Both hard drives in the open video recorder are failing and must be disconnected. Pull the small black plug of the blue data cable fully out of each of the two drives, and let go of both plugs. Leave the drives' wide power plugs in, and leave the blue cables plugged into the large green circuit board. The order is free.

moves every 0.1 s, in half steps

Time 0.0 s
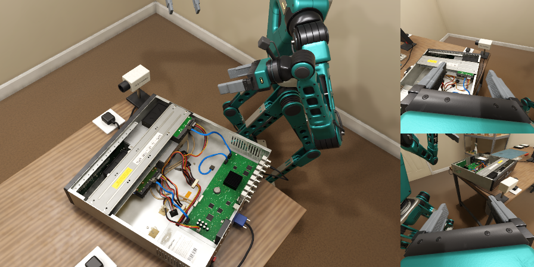C553 R496699542523539411405487470094e537719621 L527680432414548517533528590094e610718416

L500500500500500500460
L498504501499500498460
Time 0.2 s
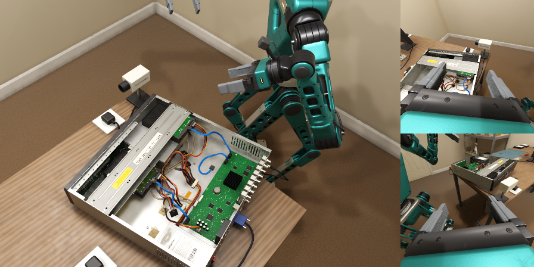C553 R496699542523539411405487470094e537719621 L527680432414548517533528590093e610718416

L496508500497498495460
L492518502491496487460
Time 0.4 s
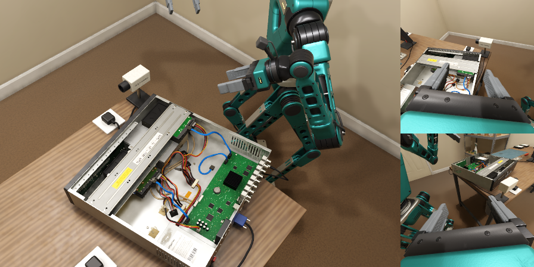C553 R496699542523539411405487470094e537719621 L526682432415551515533528590076e610717416

L488530502485496481460
L485538501482494475460
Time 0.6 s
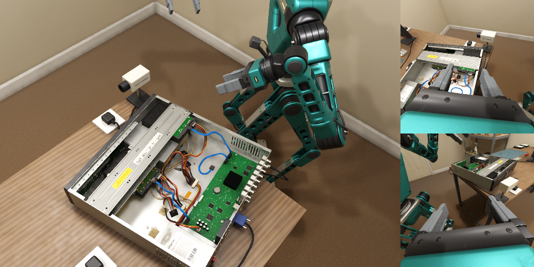C553 R496699542523539411405487470094e537719621 L524685433420559511534531589058e610714413

L482542500482492471460
L481542503481492469460
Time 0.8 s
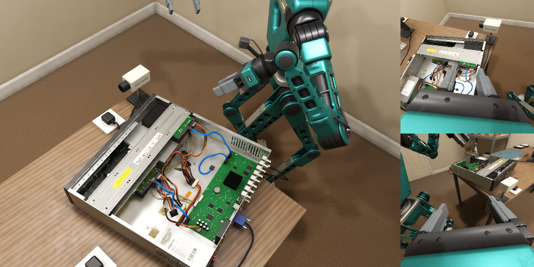C553 R496699542523539411405487470094e537719621 L522690433427568504535533587040e609707409

L481542503480492470467
L482542500481492472500
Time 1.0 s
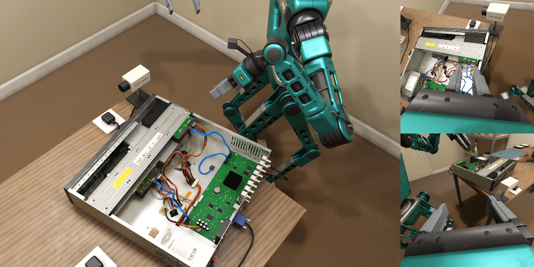C553 R496699542523539411405487470094e537719621 L520695433435576496537536586022e607699405

L484540500481492472500
L485540501480494470500
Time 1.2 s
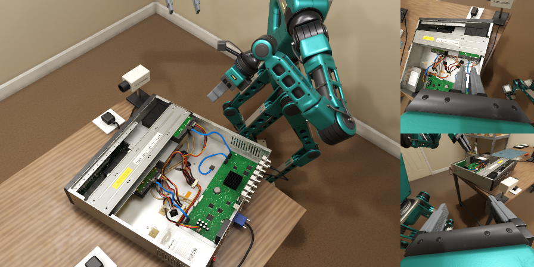C553 R496699542523539411405487471094e537719621 L518699433444582488538538584011e604690402

L483540502481494469500
L483538502482492471500
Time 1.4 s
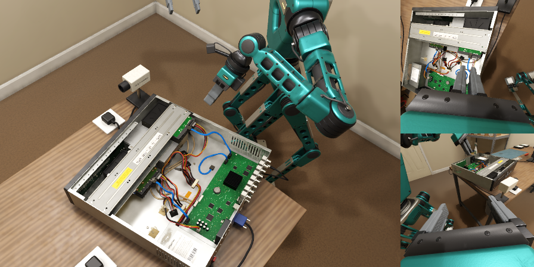C553 R496699542523539411405487471094e537719621 L516704433455587481541539582011e598679400

L485538501481492472500
L484544500481492472500
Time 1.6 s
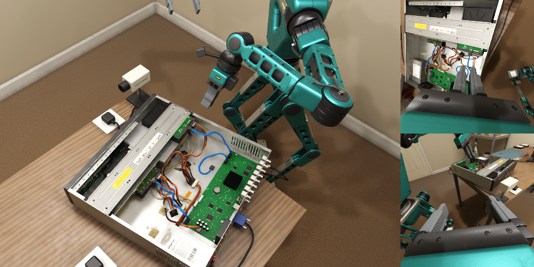C553 R496699542523539411405487471094e537719621 L515708433465590473543541581011e591667400

L479554495481492472500
L480560488486496478500e433448522
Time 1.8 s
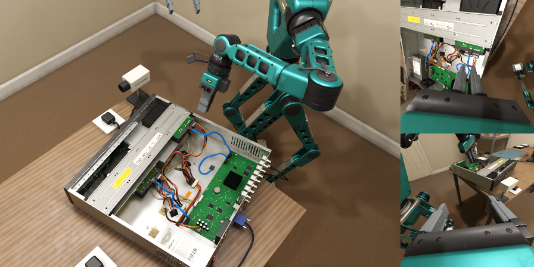C553 R496699542523539411405487471094e537719621 L512715432475591465545542579011e582656402

L482562483493498488500e458490511
L488552482
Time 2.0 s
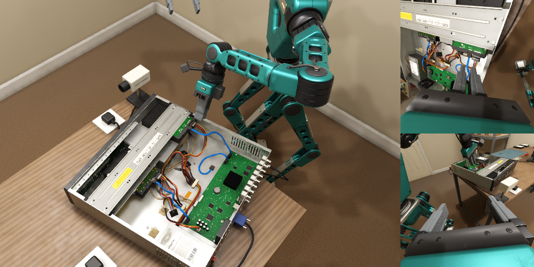C553 R496699542523539411405487471094e537719621 L510722430479591464546542579011e577654404

L492538484
L495522491
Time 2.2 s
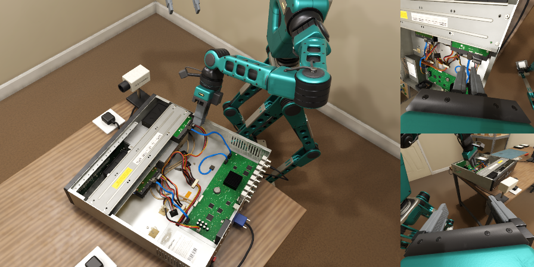C553 R496699542523539411405487471094e537719621 L510725429479591464546542579011e576655404

L498508496
hold
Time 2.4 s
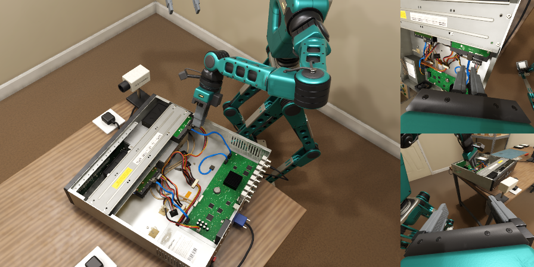C553 R496699542523539411405487470094e537719621 L510726429479591464545542579011e576656404

hold
L500502500
L498510496497500499500
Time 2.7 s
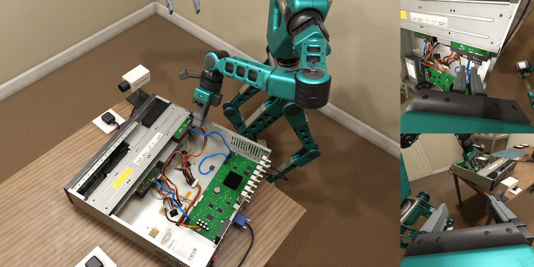C553 R496699542523539411405487470094e537719621 L510726429478591464546542579011e576656404

L497520495
L494524494
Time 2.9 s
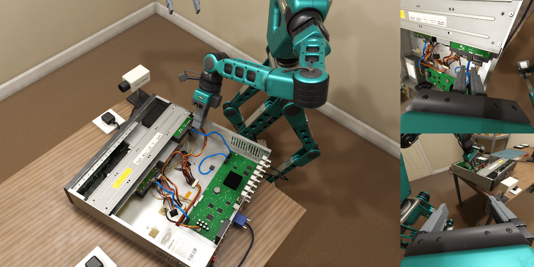C553 R496699542523539411405487470094e537719621 L509728428479590463546543578011e575656404

L495522491
L495520491
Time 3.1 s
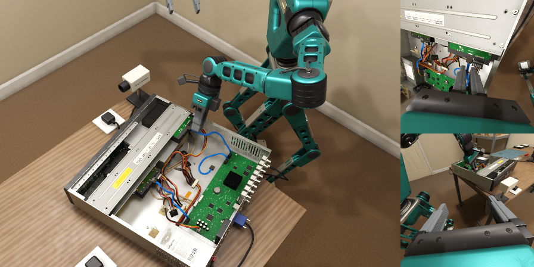C553 R496699542523539411405487470094e537719621 L509730427479590463546543578011e574656404

L496516493
hold
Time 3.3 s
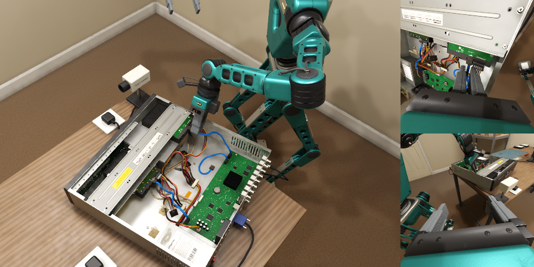C553 R496699542523539411405487470094e537719621 L508732426479590463546543578011e574656404

L500502500
hold
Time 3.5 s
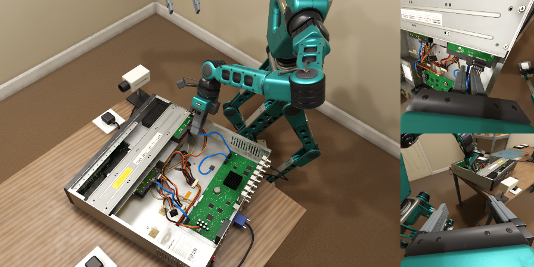C553 R496699542523539411405487470094e537719621 L508733426479590463546543578011e574656404

hold
L500500500500500500488
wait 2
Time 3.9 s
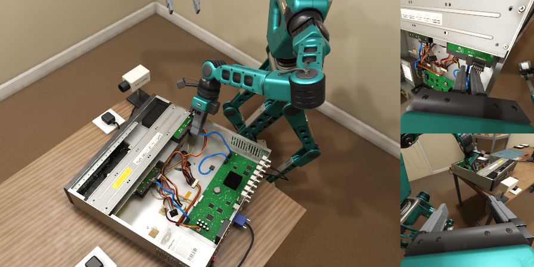C553 R496699542523539411405487470094e537719621 L508733426479590463546543578009e574656404

hold
hold
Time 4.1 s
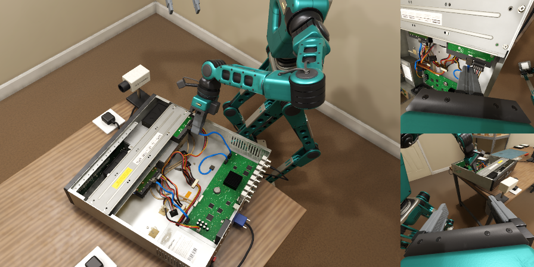C553 R496699542523539411405487470094e537719621 L508733426479590463546543578002e574656404

L505500497
L508500494
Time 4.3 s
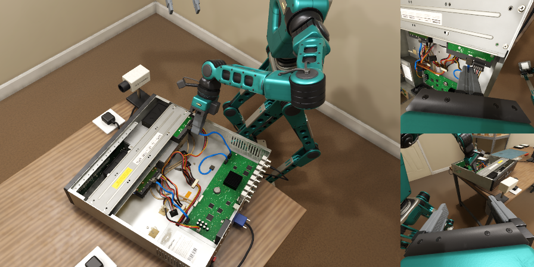C553 R496699542523539411405487470094e537719621 L509733426479590463546543578002e575657404

L513500491
L518502491
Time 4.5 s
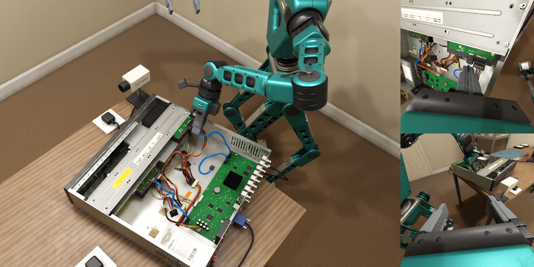C553 R496699542523538411405487470094e537719621 L509732426478590464546543578002e576658403

L517504484
L508506482497500499500
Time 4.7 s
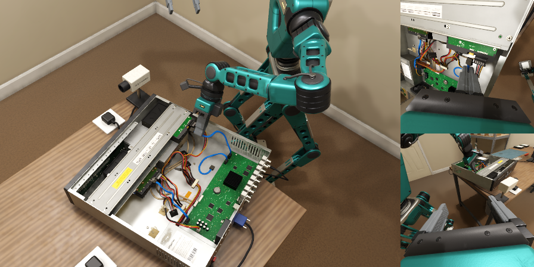C553 R496699542523539411405487470094e537719621 L511733424479590463546543578002e578659402

L497510486496500502500
L492516489496500502500
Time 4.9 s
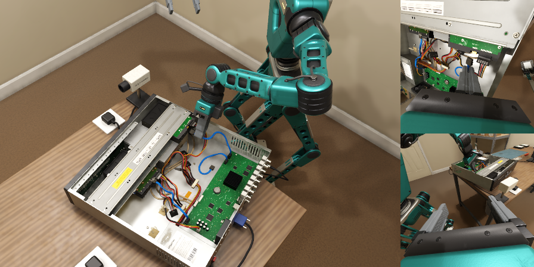C553 R496699542523539411405487470094e537719621 L511734422478590462545544577002e579660402

L489516492
L491514496498500501500
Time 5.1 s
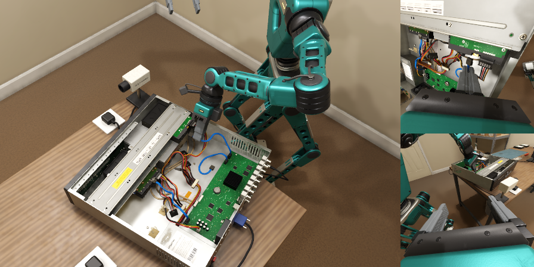C553 R496699542523539411405487470094e537719621 L510736421478589461545545577002e577659403

L495508496
L499504498
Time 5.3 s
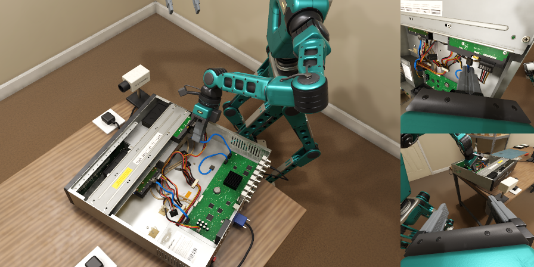C553 R496699542523539411405487470094e537719621 L509737421477589460545546577002e576659403

hold
hold
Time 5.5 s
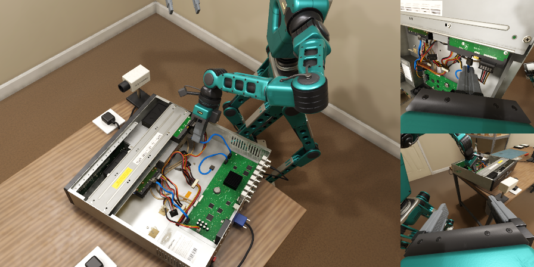C553 R496699542523539411405487470094e537719621 L509737421477589461545545577002e576659403

L500500500500500500510
L500500500500500500509
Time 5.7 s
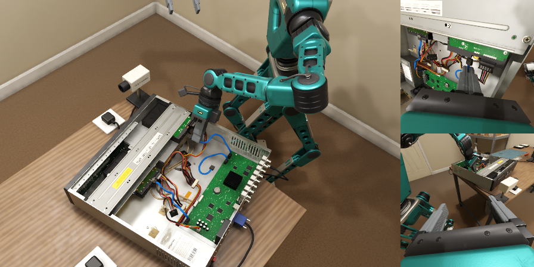C553 R496699542523539411405487470094e537719621 L509737421477589461545545577002e576659403

hold
hold
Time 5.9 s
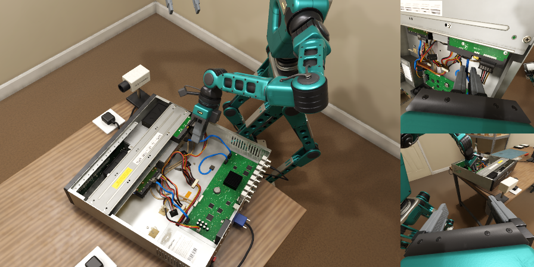C553 R496699542523539411405487470094e537719621 L509737421477589460545545577011e576659403

L500498500
L502490504
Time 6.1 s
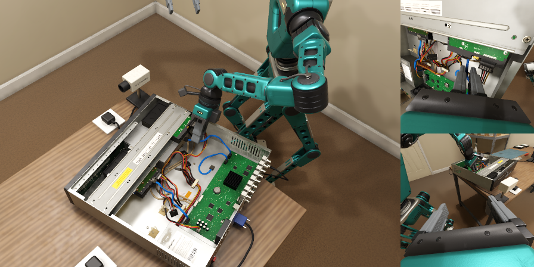C553 R496699542523539411405487470094e537719621 L509737421477589460545546577011e576659403

L505478509
L508462516
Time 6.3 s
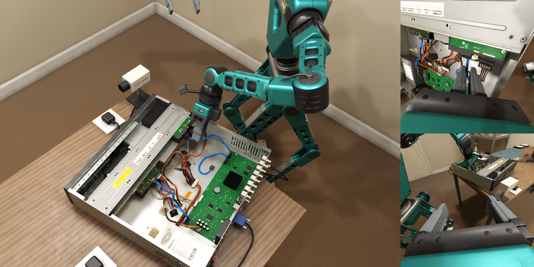C553 R496699542523539411405487470094e537719621 L510734422477589461545546577011e577659403

L509452518
L497450499499504498500e514500497
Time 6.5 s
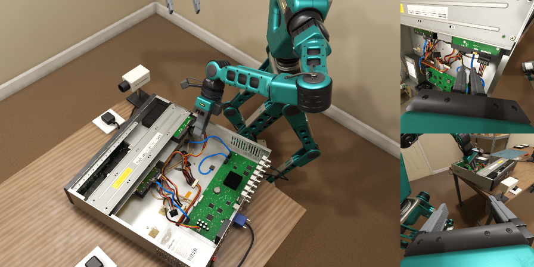C553 R496699542523539411405487470094e537719621 L511729424477589461545546577011e579658403

L480456475500508496500
L463474447501508493500
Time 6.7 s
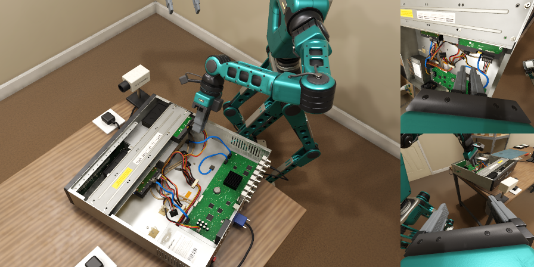C553 R496699542523539411405487470094e537719621 L509724421477589461548545575011e580658402

L449490430499510494500
L444500421499510494500
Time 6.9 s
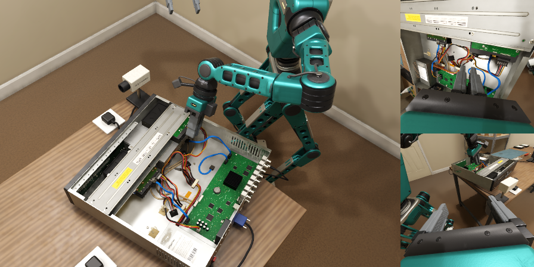C553 R496699542523539411405487470094e537719621 L503723414478590462552544574011e579657403

L445502418499510494500
L446500420499512494500
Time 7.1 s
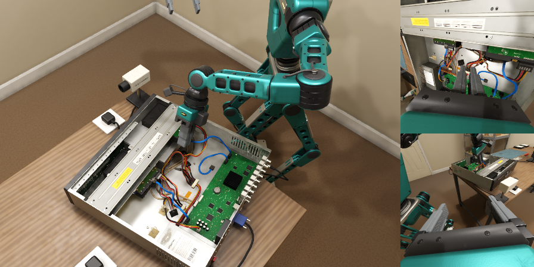C553 R496699542523539411405487471094e537719621 L497723405479590463556542572011e577656404

L445502423499512494500e464492513
L449510425499510494500e456500515
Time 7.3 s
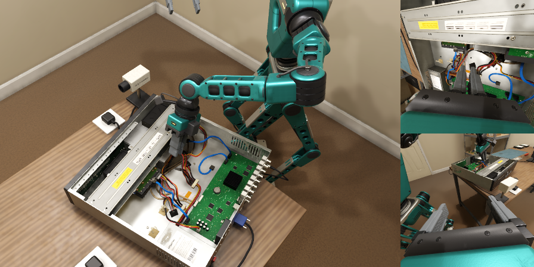C553 R496699542523539411405487471094e537719621 L491723396480591464560541569011e572655405

L455524433500508496500e453496518
L467538452e454492520
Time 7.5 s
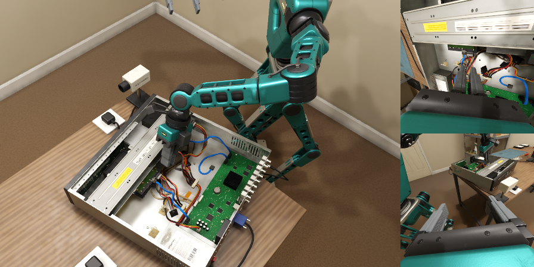C553 R496699542523539411405487471094e537719621 L486726389481592464563539567011e567654407

L480546467e460494519
L490542481e471500513
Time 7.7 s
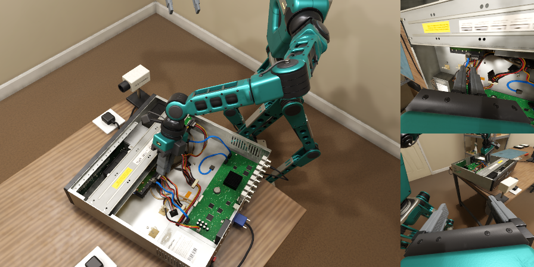C553 R496699542523539411405487471094e537719621 L484731385481592464563539567011e563653409

L494530489e480502509
L497514495500500500500
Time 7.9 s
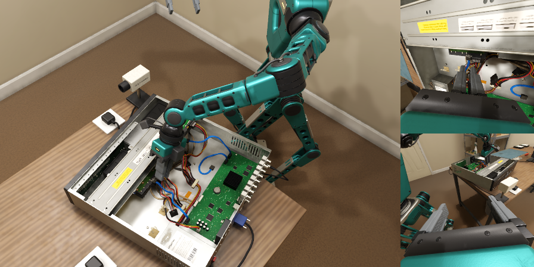C553 R496699542523539411405487471094e537719621 L483734384481591464563539567011e561654410

hold
hold
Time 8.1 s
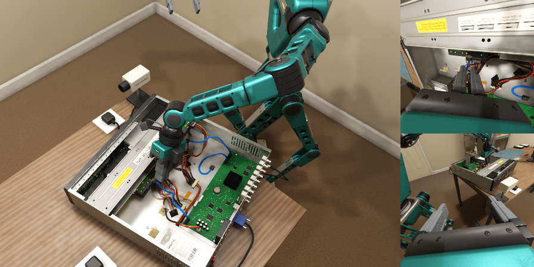C553 R496699542523539411405487470094e537719621 L483734383481591464563539567011e560654410

hold
L498510496
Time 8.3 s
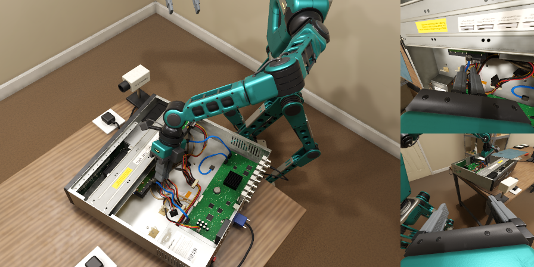C553 R496699542523539411405487470094e537719621 L483735383481591464563539567011e560654410

L498522492
L497526490e484502508
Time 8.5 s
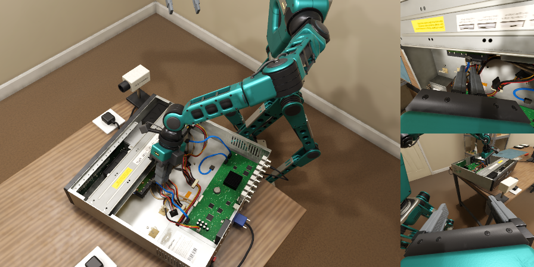C553 R496699542523539411405487470094e537719621 L483738382481592464563539567011e559655411

L495524491e482502509
L496520493e489506506
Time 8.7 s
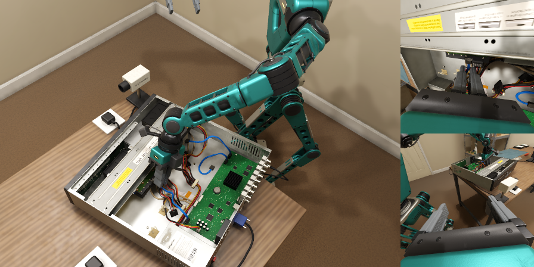C553 R496699542523539411405487470094e537719621 L482740381481591464563539567011e557655412

L499516494e492508502
L498508496
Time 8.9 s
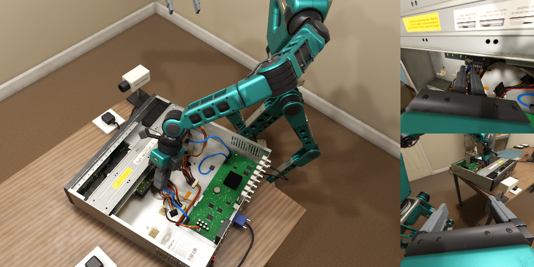C553 R496699542523539411405487470094e537719621 L482741381481592464563539567011e556656412

hold
hold
hold
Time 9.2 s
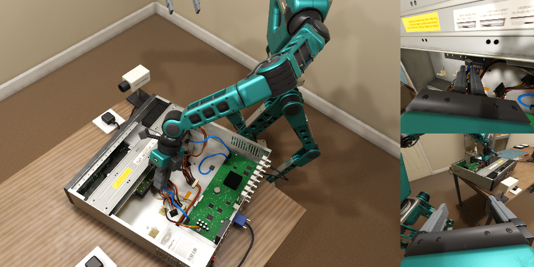C553 R496699542523539411405487470094e537719621 L482741381481591464563539567011e556656412

L500502500500500500489
hold
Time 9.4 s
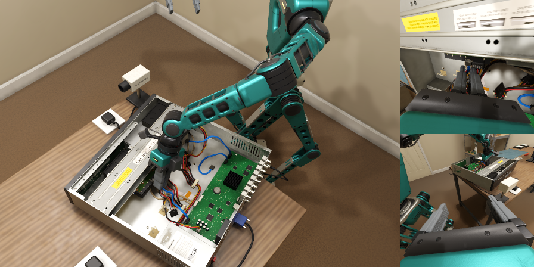C553 R496699542523539411405487470094e537719621 L482741381481591464563539567009e556656412

hold
hold
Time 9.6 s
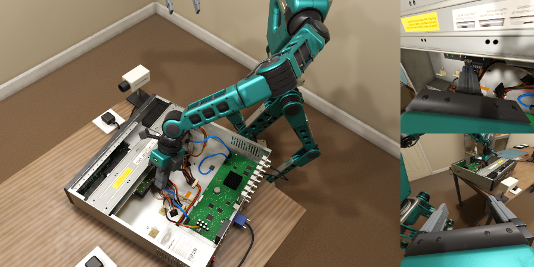C553 R496699542523539411405487470094e537719621 L482742381481592464563539567002e556656412

L499500498
hold
L501500497
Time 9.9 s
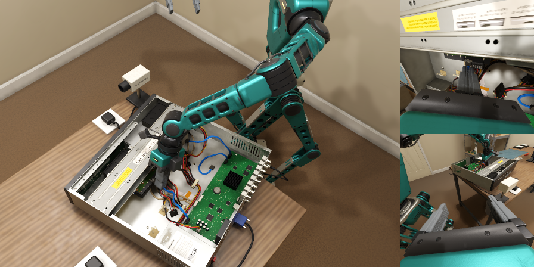C553 R496699542523539411405487470094e537719621 L482742381481592464563539567002e556656412

L505500493
L510500488
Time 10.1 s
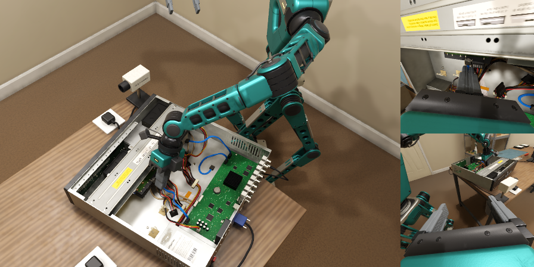C553 R496699542523539411405487470094e537719621 L482741381481592465563539567002e556656412

L513500486
L517500482
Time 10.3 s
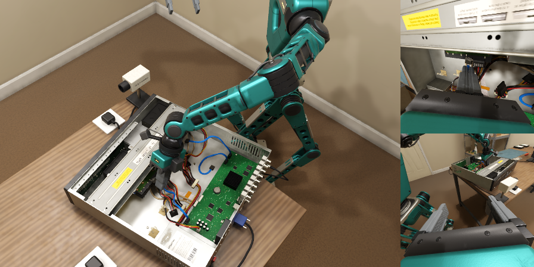C553 R496699542523538411405487470094e537719621 L483741380480592465563539567002e557656411

L521500480
L521502475496498497500
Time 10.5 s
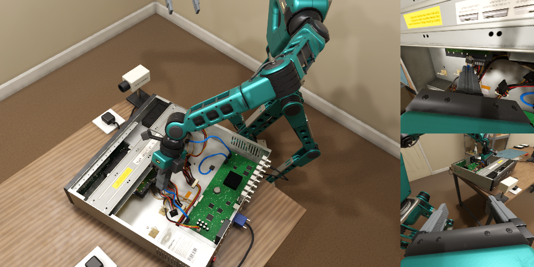C553 R496699542523538411405487470094e537719621 L483741379479591466564540566002e559656411

L515504469494498501500
L496506480492500506500
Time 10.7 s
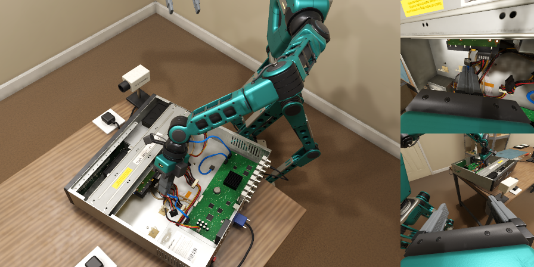C553 R496699542523539411405487470094e537719621 L485741375478590463563542566002e560656410

L484510488490498507500
L481512494492500506500
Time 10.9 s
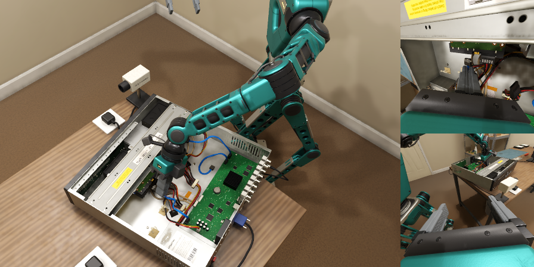C553 R496699542523539411405487470094e537719621 L483743375476588460561546565002e558657411

L485514497494500506500
L488510499e485500510
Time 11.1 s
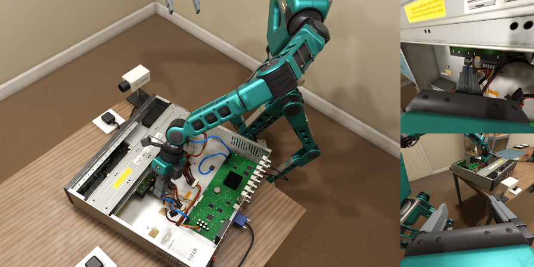C553 R496699542523539411405487470094e537719621 L481744375475587458560548564002e556657411

Le492498506
hold
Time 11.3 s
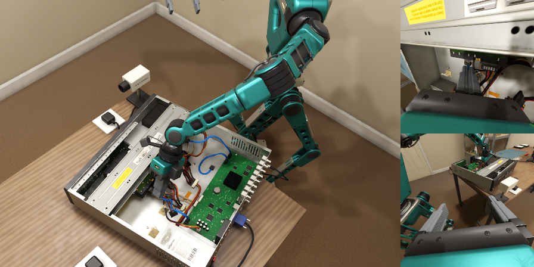C553 R496699542523539411405487470094e537719621 L481744374475587458560548564002e555657412

hold
L500502500500500500514
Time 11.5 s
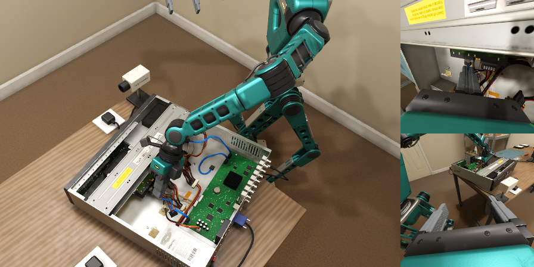C553 R496699542523539411405487470094e537719621 L481744374475587458560548564002e555657412

hold
hold
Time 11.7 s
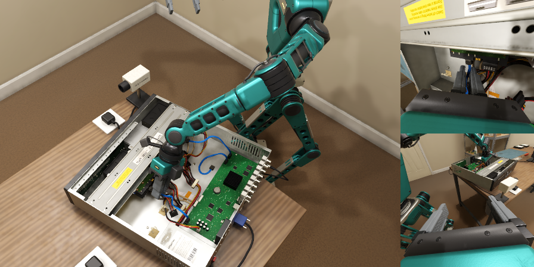C553 R496699542523539411405487470094e537719621 L481744374475587458560548564016e555657412

hold
L501498502
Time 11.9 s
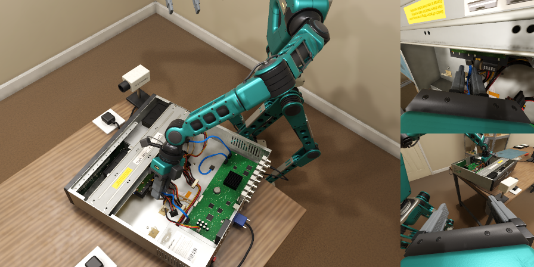C553 R496699542523539411405487470094e537719621 L481744374475587458560548564016e555657412

L504488507
L508476511
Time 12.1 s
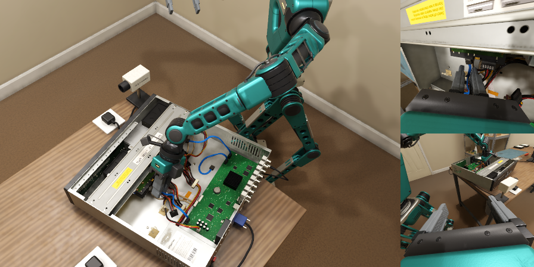C553 R496699542523539411405487470094e537719621 L481743375475587458560548563016e556656412

L512460518
L516448526
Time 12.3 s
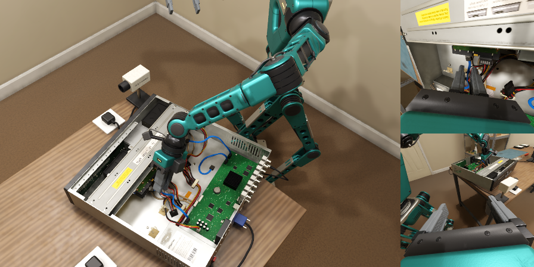C553 R496699542523539411405487470094e537719621 L483738378475587458560548563016e558653411

L522442529
L527442533500500500500
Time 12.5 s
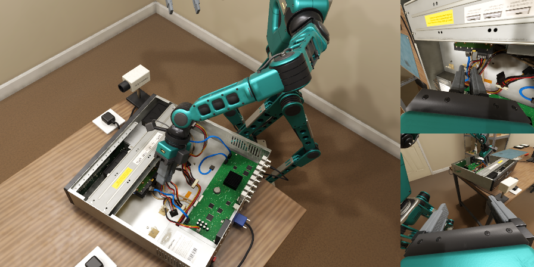C553 R496699542523539411405487470094e537719621 L485731381474587458560549563016e563649410

L536440538
L547440541
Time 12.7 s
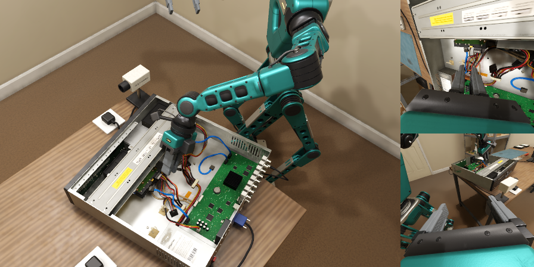C553 R496699542523538411405487470094e537719621 L490725385474587458560549563016e569646409

L550444543
L548450540
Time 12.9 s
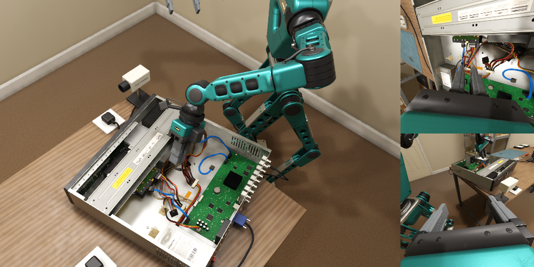C553 R496699542523538411405487470094e537719621 L495719390474587458560549563016e576643408

L537464530
L523478517
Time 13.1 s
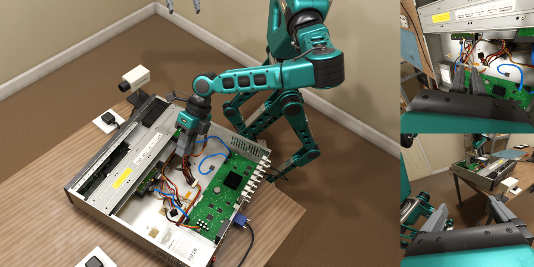C553 R496699542523538411405487470094e537719621 L499715393474587458560549563016e581642407

L511490508
hold
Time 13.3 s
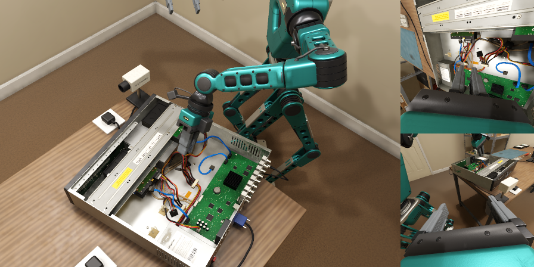C553 R496699542523539411405487470094e537719621 L500714394474587458560549563016e582642407

hold
hold
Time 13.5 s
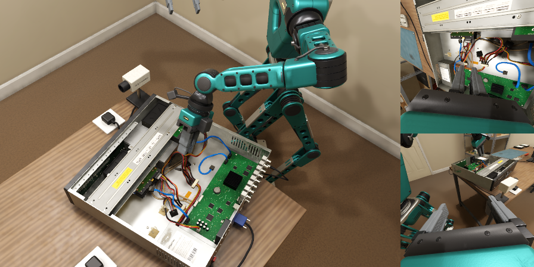C553 R496699542523539411405487470094e537719621 L500714394474587458560548563016e582642407

hold
hold
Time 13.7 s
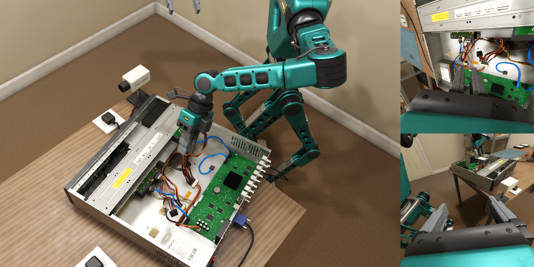C553 R496699542523539411405487470094e537719621 L500714394474587458560548563016e582642407

hold
hold
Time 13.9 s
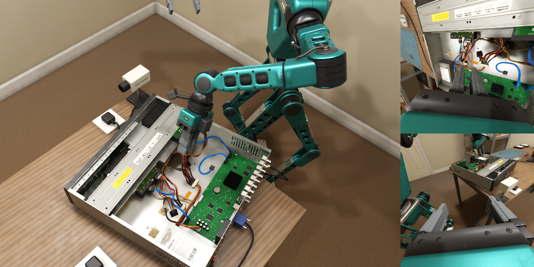C553 R496699542523539411405487470094e537719621 L500714394474587458560548563016e582642407

hold
hold
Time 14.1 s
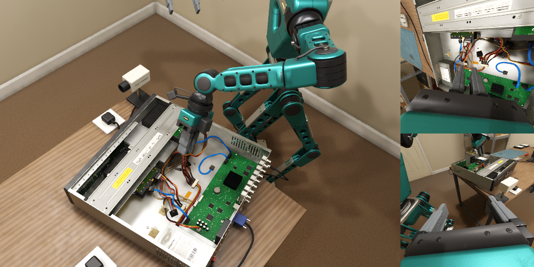C553 R496699542523539411405487470094e537719621 L500714394474587458560548563016e582642407

done
